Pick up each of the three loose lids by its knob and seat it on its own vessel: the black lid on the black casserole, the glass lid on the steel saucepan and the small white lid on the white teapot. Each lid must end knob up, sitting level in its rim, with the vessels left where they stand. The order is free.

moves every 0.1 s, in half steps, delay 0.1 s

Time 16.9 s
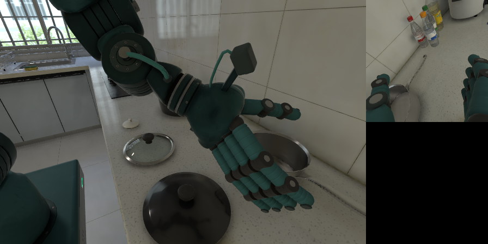C530 R535537299587541471456536418126t500424645i535574647m512574647r488574647l465574647

hold
Ri500503499l500503499
Ri500511495l500511495
Ri500517491l500517491
Ri500521487l500521487
Ri500517489l500517489
Ri500511492l500511492
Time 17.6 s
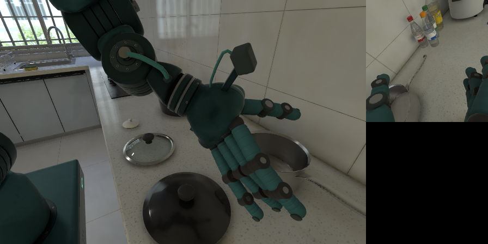C530 R535537299587541471456536418126t500424645i535592637m512574647r488574647l465592637

Ri500508494l500508494
hold
hold
R488506507500500504500t500504500m500496500r500496500
R467514519499498513500t500507500m500493500r500493500
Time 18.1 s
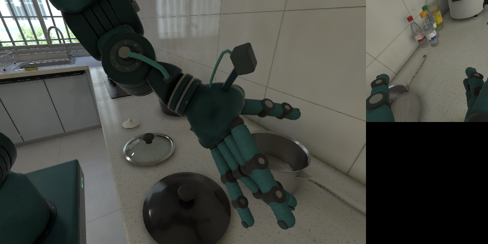C530 R535538299587541471456536418126t500424644i535603629m512574647r488574647l465603629

R451520529499496520500t500510500m500490500r500490500
R446522531498496524500t500510500m500490500r500490500
R449522530498496529500t500510499m500490499r500490499
R451522529497494531500t500508499m500490499r500490499
R457522527496494529500t500507500m500489500r500489500
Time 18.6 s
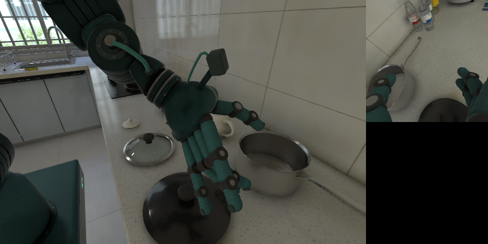C530 R523543306578556473452526416103t500437645i535603629m512558647r488558647l465603629

R460522524498494529500t500506499m500489500r500489500
R462522523498496529500t500507499m500494500r500494500
R464522522499496530500t500508499m500495500r500495500
R464524522497496531500t500509500m500496500r500496500
R463526520498494529500m500499500r500499500
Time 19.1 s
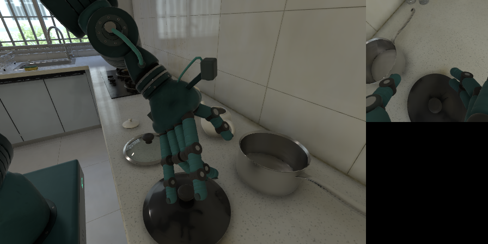C530 R512549312563573474451512413083t500445644i535603629m512547646r488547646l465603629

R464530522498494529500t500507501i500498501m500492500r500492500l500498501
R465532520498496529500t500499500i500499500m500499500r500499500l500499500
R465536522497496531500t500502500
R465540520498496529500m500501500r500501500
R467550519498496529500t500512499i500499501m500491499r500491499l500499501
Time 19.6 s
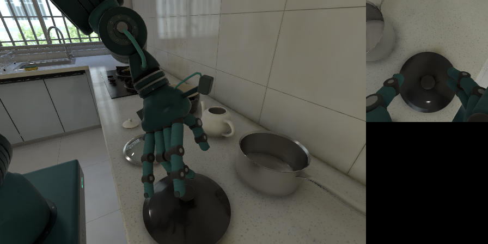C530 R503557317544586474454497411075t500450645i535602629m512543647r488543647l465601629

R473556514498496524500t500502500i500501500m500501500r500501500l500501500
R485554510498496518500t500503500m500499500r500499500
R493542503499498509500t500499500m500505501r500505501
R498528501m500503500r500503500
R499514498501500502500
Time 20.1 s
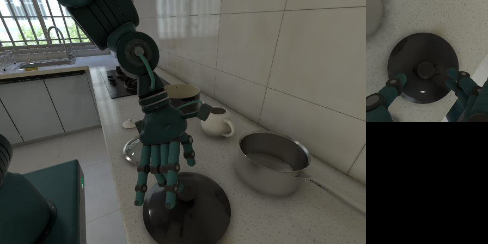C530 R498569320532591474457489410069t500454645i535603629m512542647r488542647l465603629

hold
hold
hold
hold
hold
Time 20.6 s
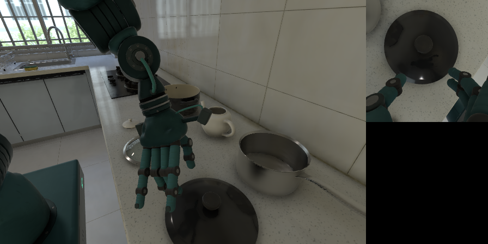C530 R498570319531591474457489410071t500454645i535603629m512544646r488544646l465603629

R504498499
R517496494500498500500
R533494485500496500500
R543494479500488500500
R547498478500480500500
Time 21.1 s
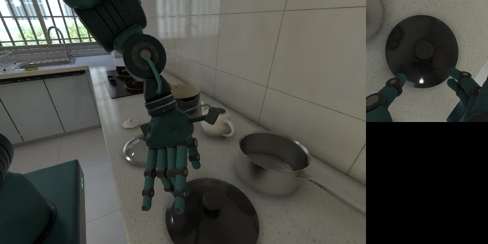C530 R502569318532591475459489409071t500454645i535603629m512544646r488544646l465603629

R540500481500474500500
R532504484500474500500
R524502489499478498500
R518504491499484498500
R511502494
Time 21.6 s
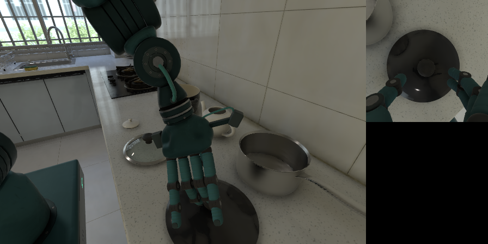C530 R511569314536591481478489403071t500454645i535603629m512544646r488544646l465603629

hold
hold
hold
R502518499500498500500t500503500m500496500r500496500
R506538498t500507500m500493500r500493500
R509550496t500510500m500490500r500490500
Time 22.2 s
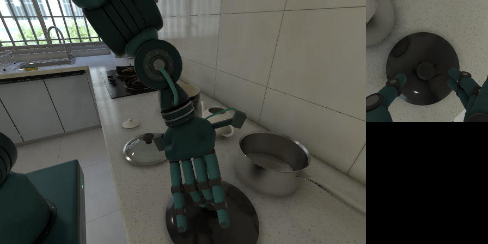C530 R512571313537591482480489403071t500454645i535603629m512543646r488543646l465603629

R509546496502500499500t500512500m500489500r500489500
R509538496t500512500m500488500r500488500
R505528496t500512500m500488500r500488500
R504518499t500512500m500488500r500488500
R502512499t500513500m500488500r500488500
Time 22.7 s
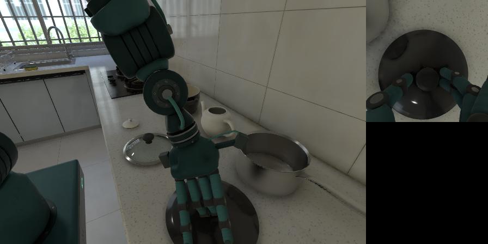C530 R514581312537591483481490402042t500467645i535603629m512528647r488528647l465603629

Rt500512500m500495500r500501500
Rt500505498m500496498r500496498
Rt500514494i500497503m500488495r500487495l500497503
Rt500522490i500494505m500480492r500478492l500494505
Rt500521491i500492506m500482493r500481493l500492506
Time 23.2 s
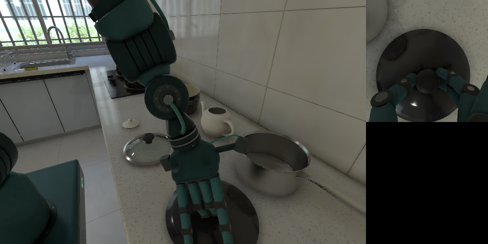C530 R514582312537591483481490402030t500474645i535601630m512522646r488524646l465601630

Rt500522492i500494505m500481494r500480494l500494505
Rt500524491i500494505m500479493r500479493l500494505
Rt500525490i500493505m500478492r500478492l500493505
Ri500494504l500494504
hold
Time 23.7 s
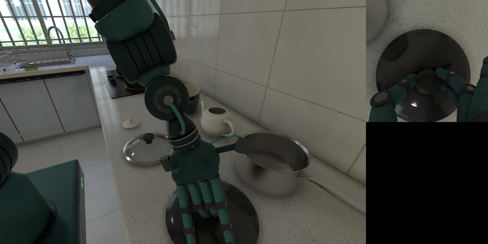C530 R514583312537591483481490402029t500475644i535591639m512522646r488522647l465591639

Ri500496502l500496502
Ri500495503l500495503
hold
Ri500495502l500495502
hold
R500488500
R500470500i500496502l500496502
R500442500500494500500
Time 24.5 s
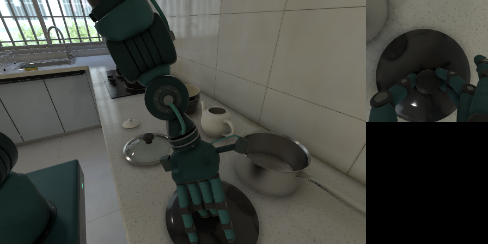C530 R514582312537591483481490402029t500475644i535581643m512522646r488522647l465581643

R499418503500488500500
R497394508500484500500
R496382519500480500500
R491388540500474500500
R487406567500470500500
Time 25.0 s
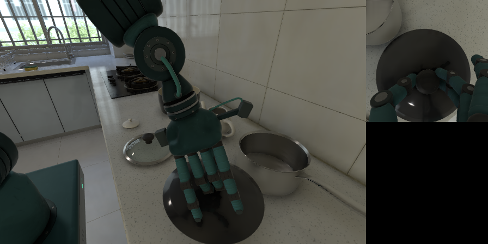C530 R514562314539591487491490401029t500475644i535578645m512522646r488522647l465578645

R481432593500468500500
R476456607501466502500
R475478614501464502500
R473488615500462500500
R475494616500462500500
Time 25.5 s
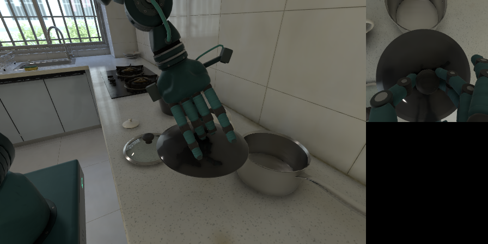C530 R509548336540592498519490402029t500475644i535578645m512522646r488522647l465578645

R474498619503460501500
R475500616503460501500
R475500616503460501500
R476500618500460500500
R476500618500458500500
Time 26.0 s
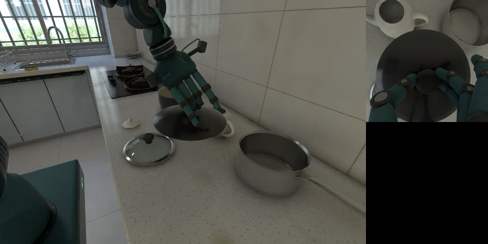C530 R503548365538592511550490414029t500475644i535578645m512522646r488522647l465578645

R475500616502460499500
R477500615503462501500
R479500619503462501500
R481502618501462502500
R481500618500464500500
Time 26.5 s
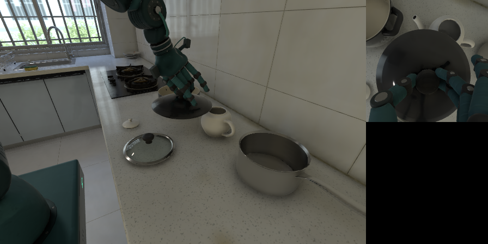C530 R497549395532592524576490435029t500475644i535578645m512522646r488522647l465578645

R482500616502466499500
R484500615503470501500
R485500619503472501500
R488500616502476499500
R490500604500478500500
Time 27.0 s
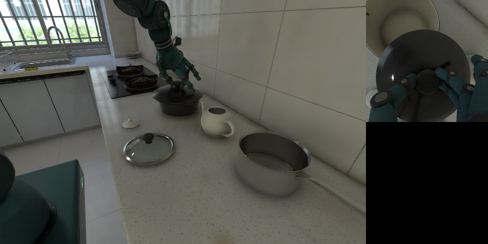C530 R493551425524592532591491459029t500475644i535578645m512522646r488522647l465578645

R496502585500486500500
R499502566502492499500
R501500542502496499500
R501496519
hold
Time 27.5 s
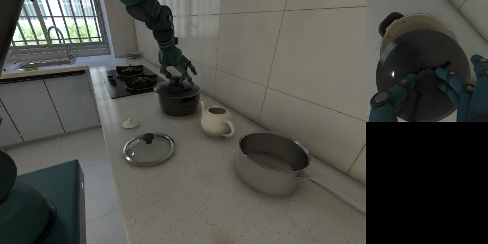C530 R491552445520592535595491470029t500475644i535578645m512522646r488522647l465578645

hold
hold
hold
hold
R502496499
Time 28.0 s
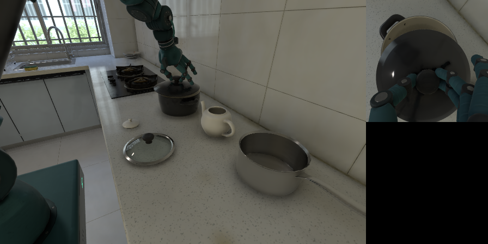C530 R492552446520592535595491470029t500475644i535578645m512522646r488522647l465578645

hold
hold
hold
R503496518
R504498539
R505502552
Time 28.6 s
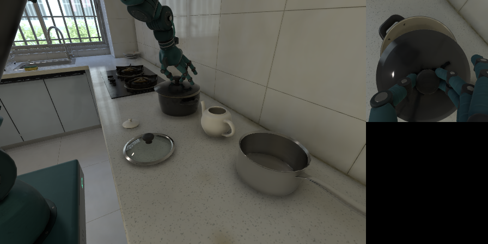C530 R492552447520592535595491470029t500475644i535578645m512522646r488522646l465578645

R506504549
R506508538
R504512526
R502512512
R500514504
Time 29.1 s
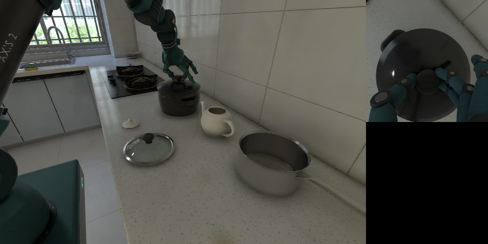C530 R493555457520592535595491470029t500475644i535578645m512522646r488522647l465578645

R500514500
R499516498
R499514498
R499508498
R499502498
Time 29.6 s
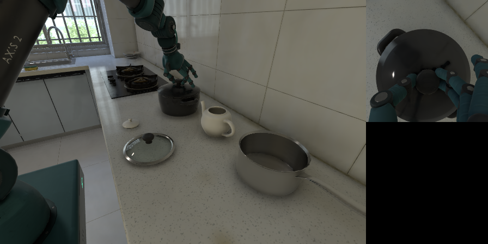C530 R493560458520592535595491470029t500475644i535578645m512522646r488522647l465578645

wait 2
R500504500t500513496m500489497r500488497
Rt500501500m500499500r500499500
Rt500499500m500501500r500501500
hold
Rt500500499m500501500r500501500
Rt500499500r500501500
Rt500495500i500502499m500505500r500505500l500502499
Rt500491500i500513493m500509500r500510500l500513493
Ri500517490r500511500l500517490
Ri500517489m500505500r500506500l500517489
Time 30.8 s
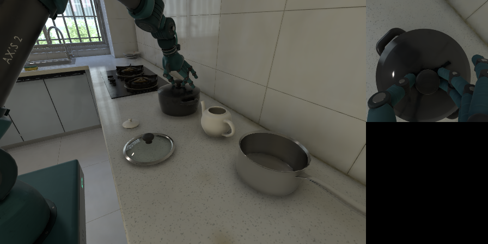C530 R493560458520592535595491470039t500470644i535581644m512528647r488528646l465581644

Rt500497500i500513491m500501500r500501500l500513491
Rt500499500i500509493l500509493
Rt500501500
Ri500502498r500499500l500502498
Ri500504497l500504497
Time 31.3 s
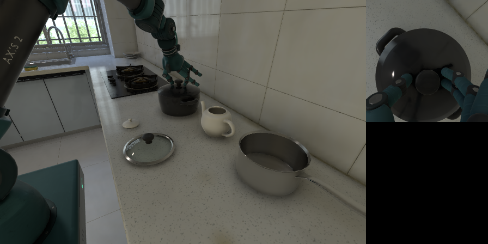C530 R493561458520592535595491470049t500465644i535600632m512532647r488533646l465600632

hold
Ri500503497l500503497
R500498500t500501500i500501499m500498500r500499500l500501499
R499488496m500499500
R495472493t500507499i500498502m500495499r500495499l500498502
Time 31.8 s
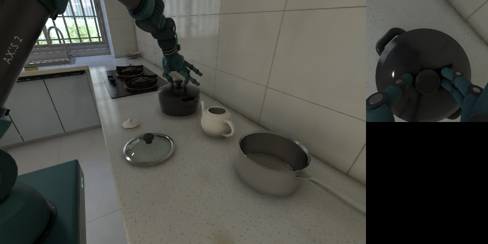C530 R493560458520592535595491470048t500465644i535603629m512532647r488532646l465603629

R491456488500498500500t500501500i500499500m500499500r500499500l500499500
R485444482500496500500t500501500m500499500r500499500
R468440465499492498500t500510498i500497502m500492499r500493499l500497502
R445448450499490498500t500501500i500502499m500499500r500499500l500502499
R425466438497486499500t500504500i500501500m500497500r500497500l500501500
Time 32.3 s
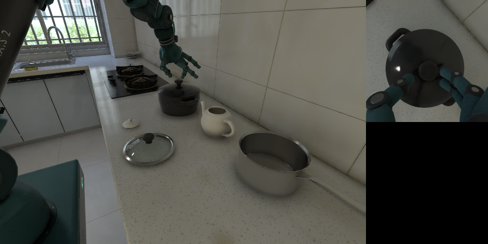C530 R490550454520591536596490473041t500469644i535601630m512528646r488529646l465601630

R417486433497484497500t500498501i500502499m500503501r500502501l500502499
R414502430497482497500t500498501
R413514428497480497500
R414524430497480497500
R414530430497480497500
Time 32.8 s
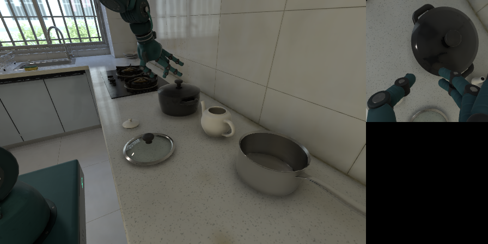C530 R470547437517591537598487486039t500470644i535602629m512528647r488528647l465602629

R417538433497480497500
R420544434497480497500
R421556438497480497500
R428564444497482497500
R441574456497486499500
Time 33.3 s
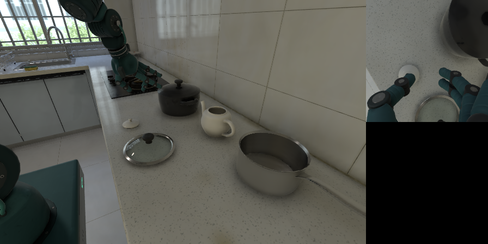C530 R449556421514592538599483504040t500470644i535602630m512528647r488528647l465602630

R455576470497490499500
R474566488498494501500
R489550498
R499528503500498500500
hold
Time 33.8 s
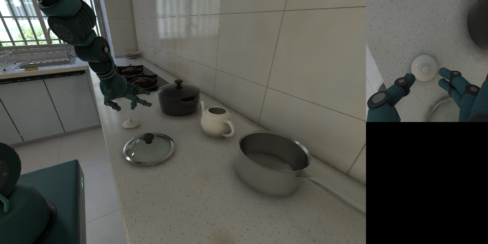C530 R439573414512592537598482512040t500470644i535602630m512528647r488528647l465602630

hold
R500500500
hold
R501510502t500504500m500496500r500496500
R503528507t500505500m500494500r500495500
R504542511498502501500t500505500r500495500
R506546511t500505500m500494500r500495500
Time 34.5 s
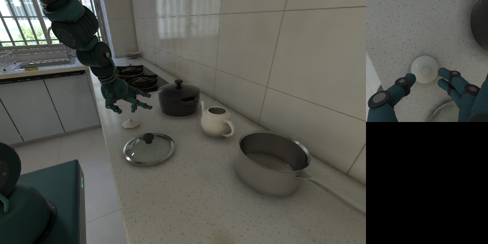C530 R440577415512592537598482513035t500472644i535602630m512525647r488526647l465602630

R505542509t500505500m500494500r500495500
R503534507t500505500m500494500r500495500
R500524506t500505500m500494500r500495500
R501516504t500505500m500494500r500495500
Rt500505500m500494500r500495500
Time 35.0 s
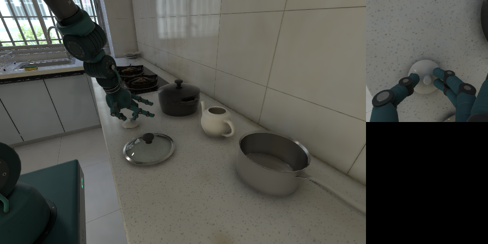C530 R440586417512592536598483512021t500478644i535602630m512517647r488519647l465602630

R501502502t500505500m500494500r500495500
Rt500505500m500494500r500495500
Rt500505500m500494500r500498500
Rt500505500m500494500r500500499
Rt500505500
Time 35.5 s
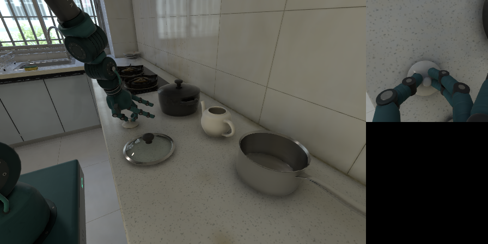C530 R441587418512592537598483512010t500483645i535602630m512508647r488514647l465602630

Rt500506499
Rt500506500
Rt500506500r500499500
Rt500502499m500497499r500496499
Rt500505497i500498501m500495497r500492497l500498501
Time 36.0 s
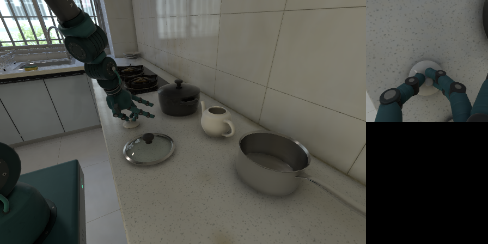C530 R441587418512592537598483512005t500488645i535602630m512504647r488518647l465602630

Rt500508495i500495505m500492496r500489496l500495505
Ri500492506l500492506
Ri500493506l500493506
Ri500493505l500493505
R500498500t500505498i500493504m500499500r500492497l500493504
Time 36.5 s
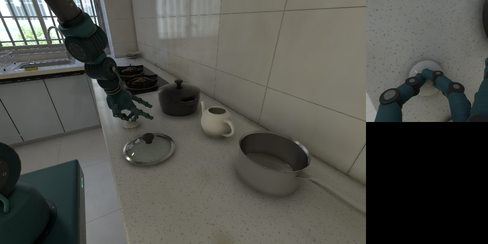C530 R441587418512592537598483512001t500488644i535593637m512499644r488517647l465593637

R500482500t500502499i500495504m500501501r500494498l500495504
R504464499500502500500i500497502l500496502
R516442496500506500500i500497501
R531430491500510500500i500501499l500500499
R554426484500514500500i500501499l500499500
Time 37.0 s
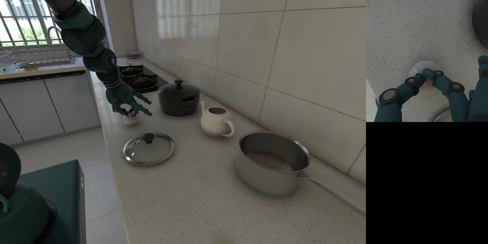C530 R443579417513592536598483509002t500487644i535586641m512500645r488516647l465586641

R573432477500518500500i500499500
R588442473500522500500
R593450469500524500500
R597458468499526498500
R601462466499528498500
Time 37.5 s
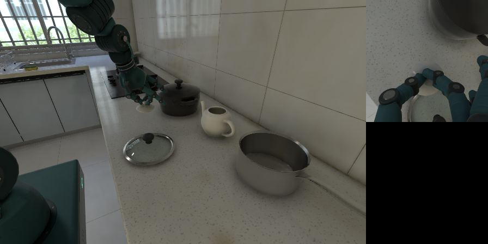C530 R462564411519592534598483492002t500487644i535585641m512500645r488516647l465585641

R601470468500528500500t500504499i500501500m500499500
R601474468500526500500i500500501r500494498l500499501
R604478469499526498500i500498501l500498501
R605480471499526498500t500505498m500499499r500493498
R608484474500524500500t500504499m500500499r500494499
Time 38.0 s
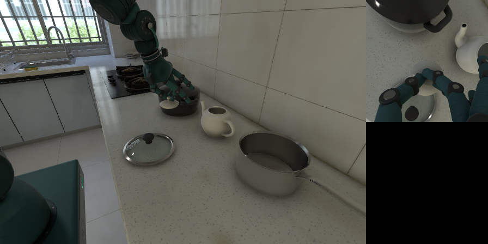C530 R488557403526592528594483470002t500487644i535584642m512500645r488516647l465584642

R606488479500522500500i500501499l500501500
R602494487499518498500i500502499
R590498494499514498500l500502499
R572502498
R553502504i500501500r500494498
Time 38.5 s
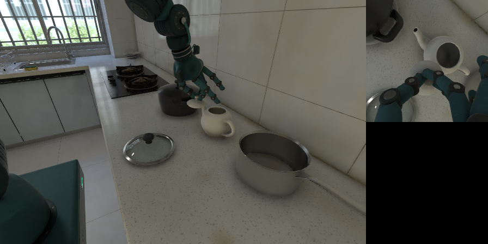C530 R513555399530592524588483455002t500487644i535585641m512500645r488516647l465585642

R527502505501502497500
hold
hold
R500500500500500500500
hold
hold
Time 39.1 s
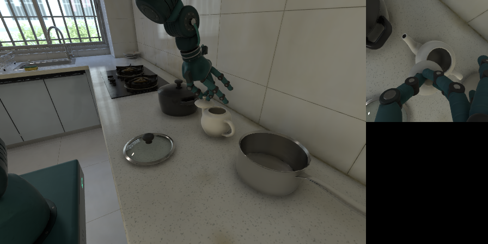C530 R518555399531592524587482454002t500487645i535586641m512500645r488516647l465586641

R520500503
R539502507
R552506508
R550510509
R541516508
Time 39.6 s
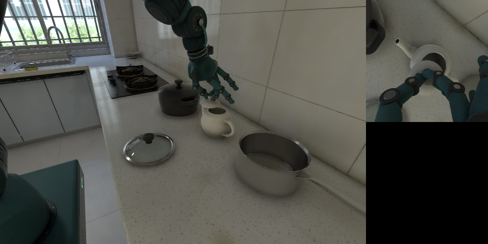C530 R524556400531592524587482454002t500487645i535586641m512500645r488516647l465586641

R526520505
R511520502
R504520500
R501520502
R500520500
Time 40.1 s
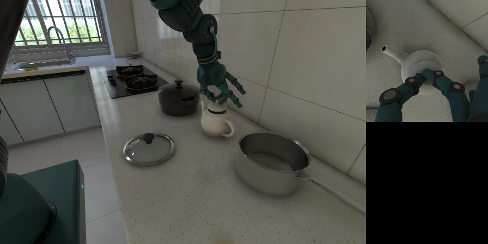C530 R530560402531592524587482455002t500487645i535586641m512500645r488516647l465586641

R500518500
R499514498
R500508500
Rm500499500r500493497
Rt500504498i500498501l500499501
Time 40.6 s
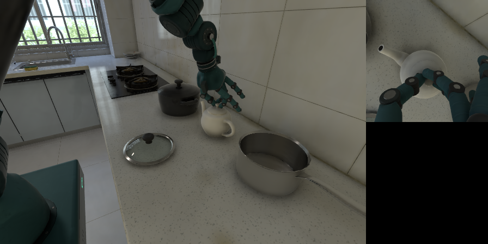C530 R530564402531592524587482454002t500488644i535586641m512500645r488516647l465586641

Rt500505498i500497502m500498500r500492497l500496502
Rt500506498i500496502m500497499r500491497l500494503
Rt500503499i500499500m500499499r500495498l500498501
Rt500500501i500502499m500501500r500499500l500503498
Rt500499500r500501500l500504498
Rm500502500
Rt500498500m500502500r500501500
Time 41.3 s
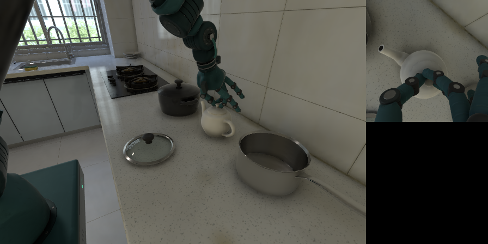C530 R530564402531592524587482454003t500487644i535585642m512500645r488518647l465585642

Rt500497500m500502500r500501500
Rt500493500i500501499m500506500r500505499l500501499
Rt500489500i500509494m500514501r500508499l500509494
Rt500486500i500512492m500517501l500512492
R500502500t500487500i500513491m500514501r500503500l500511493
Rt500496500i500509493l500508494
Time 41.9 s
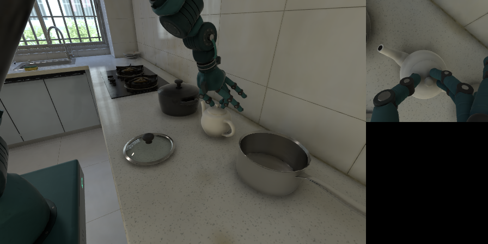C530 R530564402531592524587482454024t500478644i535595636m512515646r488525646l465594636

Rt500501500i500505495m500504501r500498500l500506495
Ri500503497r500497500
Ri500503497r500497500
Rr500497500
hold
hold
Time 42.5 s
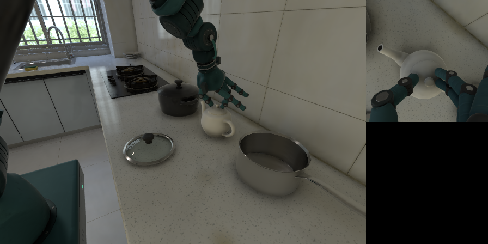C530 R530564402531592524587482454026t500477644i535600632m512521647r488521646l465602630

R497486497t500496500i500504496m500504500r500504500
R494472496t500492500m500508500r500508500
R486454492500504500500t500489500m500511500r500511500
R474446488500508500500t500488500m500512500r500511500
R452440480501514502500t500487500m500512500r500511500
R432444472503520501500t500487500m500512500r500512500
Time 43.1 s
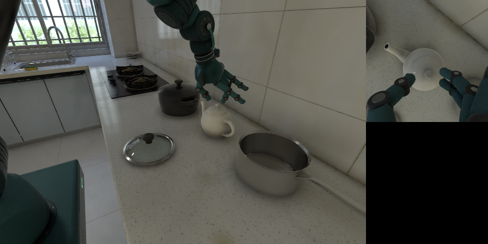C530 R527556400532592523586482452044t500469644i535600632m512531647r488531647l465602630

R412454465503528501500t500488500m500510500r500510500
R400466463503534501500
R396482462503536501500
R396492462503538501500t500497500
R395502460503540503500
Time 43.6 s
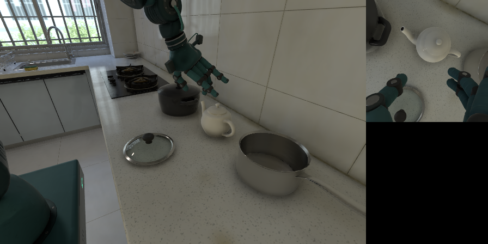C530 R506546392536592518572484433070t500455644i535600632m512544647r488543647l465602630

R400512461501540504500
R400524461501540504500
R400534463503538501500
R405548463503536501500
R412560465503534501500
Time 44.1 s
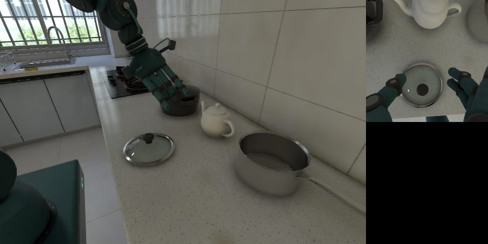C530 R481550382539592507545488412071t500454644i535600632m512544647r488544647l465602630

R431570470501528502500
R451572478501522502500
R475566486501514502500
R493550492
R501530497501502502500
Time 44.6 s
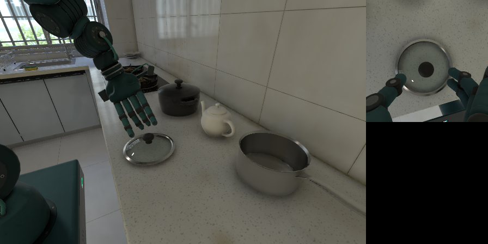C530 R466566375540592500525489404071t500454644i535600632m512544647r488544647l465602630

hold
hold
hold
hold
R504518500t500502500i500503497m500499500r500498500
R509536501t500505500m500495500r500495500
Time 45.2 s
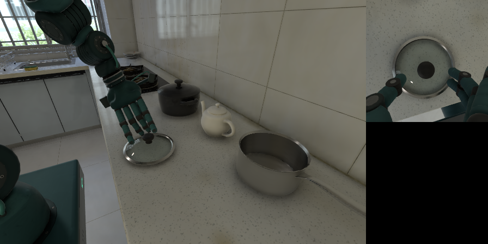C530 R466570374539592500524490403071t500454644i535600632m512544647r488544647l465602630

R513548500t500509500m500492500r500491500
R513546500t500511500i500503497m500489500r500489500
R510538498t500512500m500488500r500488500
R506530500t500512500m500488500r500488500
R504518499t500512500m500488500r500488500
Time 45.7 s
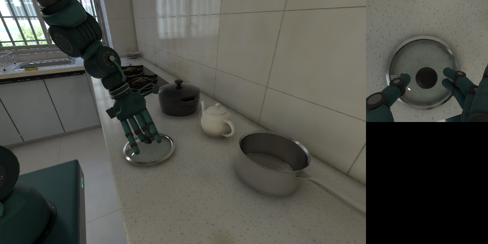C530 R468580375539592500524490403052t500463645i535599632m512534647r488533647l465602630

R503512501t500512500m500488500r500488500
Rt500512500m500494500r500495500
Rt500500499m500494500r500500499
Rt500506498i500503497m500495498r500494498
Rt500515494i500501499m500487495r500485495l500495504
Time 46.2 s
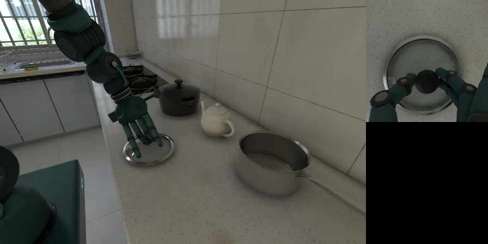C530 R469582375539592500524490403032t500472645i535599632m512522648r488524647l465602630

Rt500525490i500498502m500480492r500478493l500494505
R500500500t500527489i500495504m500480492r500478492l500494505
Ri500494504l500494505
R500488500i500494504l500493505
R500470500i500495503l500493505
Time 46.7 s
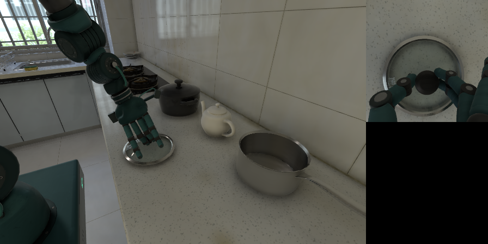C530 R469583375539592500524490403028t500474644i535592638m512520646r488522646l465595636

R506446498500498500500i500493504l500493504
R514422492500496500500i500493504r500479492l500493504
R530406484500494500500i500493504l500493504
R549402477500492500500i500494503l500493504
R570410469500492500500
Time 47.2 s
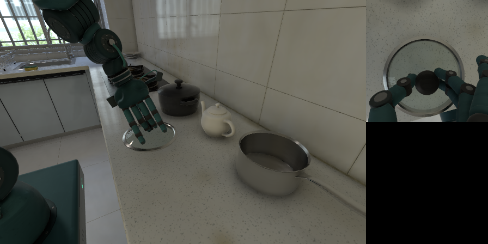C530 R473566373539592501527490404028t500474644i535583643m512520646r488522646l465584642

R585424464500490500500
R595440458497490499500i500497501l500497501
R603454455499488498500
R608466453499488498500
R610478452500488500500
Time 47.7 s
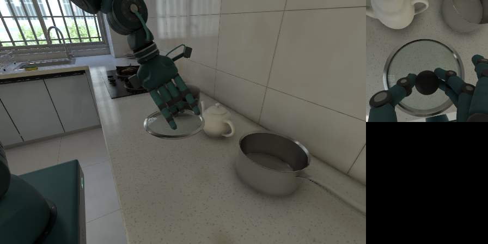C530 R495550363539592505536490407028t500474644i535578645m512520646r488522646l465578645

R613486455500490500500
R616494456499490498500
R615500459499490498500
R615506459499490498500
R611510465500492500500
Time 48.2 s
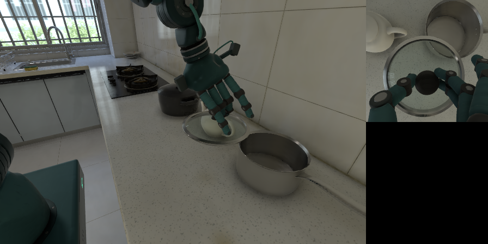C530 R524548352538592508544490411028t500474644i535578645m512520646r488522646l465578645

R600512471500494500500
R585510481501496497500
R568508487501496497500
R543504495
R518502497
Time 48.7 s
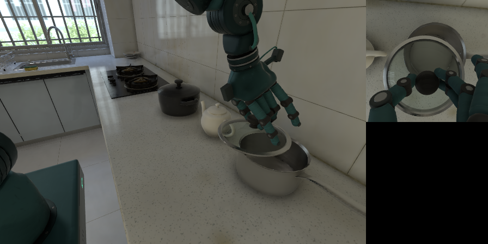C530 R546551346537592510549490413028t500474644i535578645m512520646r488522646l465578645

hold
hold
R500498500
R504498499
R521500499
R538502499
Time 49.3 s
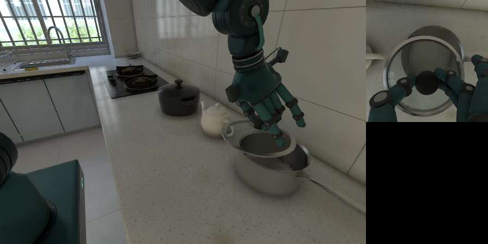C530 R547551346538592510549490413028t500474644i535578645m512520646r488522646l465578645

R550506496
R550508496
R539514496
R527518498
R513520500
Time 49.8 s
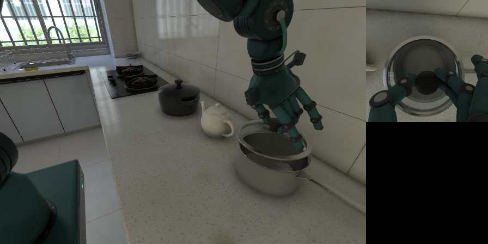C530 R558554346538592510549490413028t500474644i535578645m512520646r488522646l465578645

R506520500
R500520500
R499522498
R497522499
R500518500
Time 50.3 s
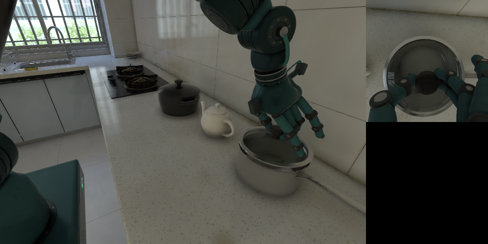C530 R560559345538592510549490413028t500474644i535578645m512520646r488522646l465578645

hold
R500502500
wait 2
R500502500t500513497m500490497r500489497
Rt500501500m500499500r500499500
Rt500499500m500501500r500501500
hold
Rt500499500r500500499
Rm500501500r500501500
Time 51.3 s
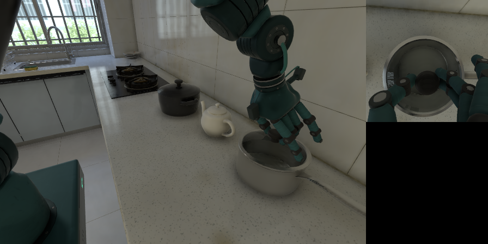C530 R560562345538592510549490413032t500473644i535578645m512522647r488523647l465578645

Rt500495500i500502499m500505500r500505500l500502499
Rt500491500i500512494m500512500r500510500l500512493
Rt500491500i500514492m500510500r500508500l500516491
Rt500495500i500514492m500506500l500516490
Rt500499500i500513491r500501500l500513491
Ri500510492l500509493
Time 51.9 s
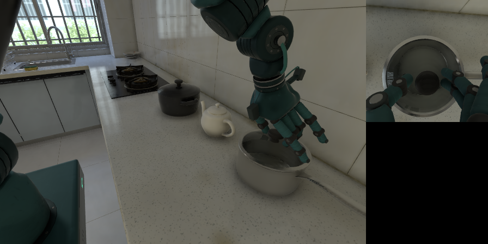C530 R560562345538592510549490413048t500465644i535591638m512532647r488532647l465593637

Ri500508494l500506495
hold
hold
R497488499t500496500m500504500r500504500l500501499
R493474498t500493500m500507500r500507500
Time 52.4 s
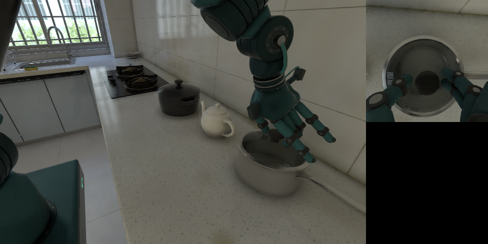C530 R560562345538592510549490413048t500466644i535602629m512532647r488532647l465602630

R486456497t500489500m500510500r500510500
R479446495t500488500m500511500r500511500
R464434490t500487500m500512500r500512500
R450428487t500487500m500512500r500512500
R433430480
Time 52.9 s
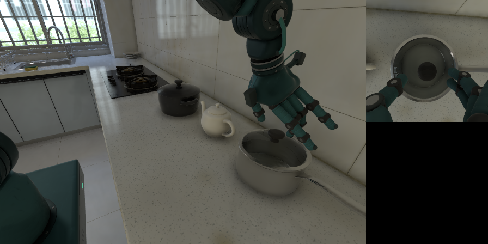C530 R555551344538592510549490413072t500455644i535602629m512545647r488545647l465602629

R421438478
R419450477
R424462480
R438474483
R453482488
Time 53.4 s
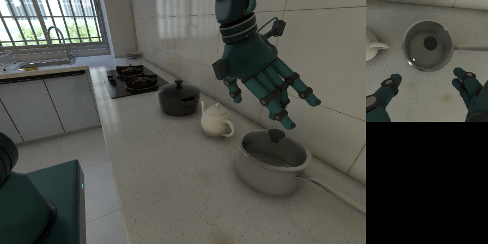C530 R537536339538592510549490413089t500446644i535602629m512553647r488553647l465602629

R476492494
hold
R500500500
R500500500
hold
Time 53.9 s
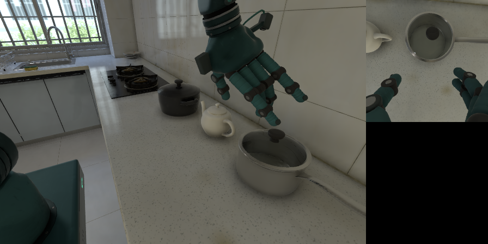C530 R531534338538592510549490413089t500446644i535602629m512553647r488553647l465602629

hold
hold
hold
hold
hold
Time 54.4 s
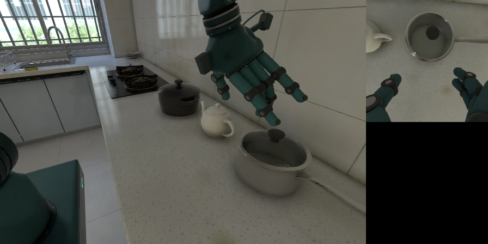C530 R531534338538592510549490413089t500446644i535602629m512553647r488553647l465602629

done
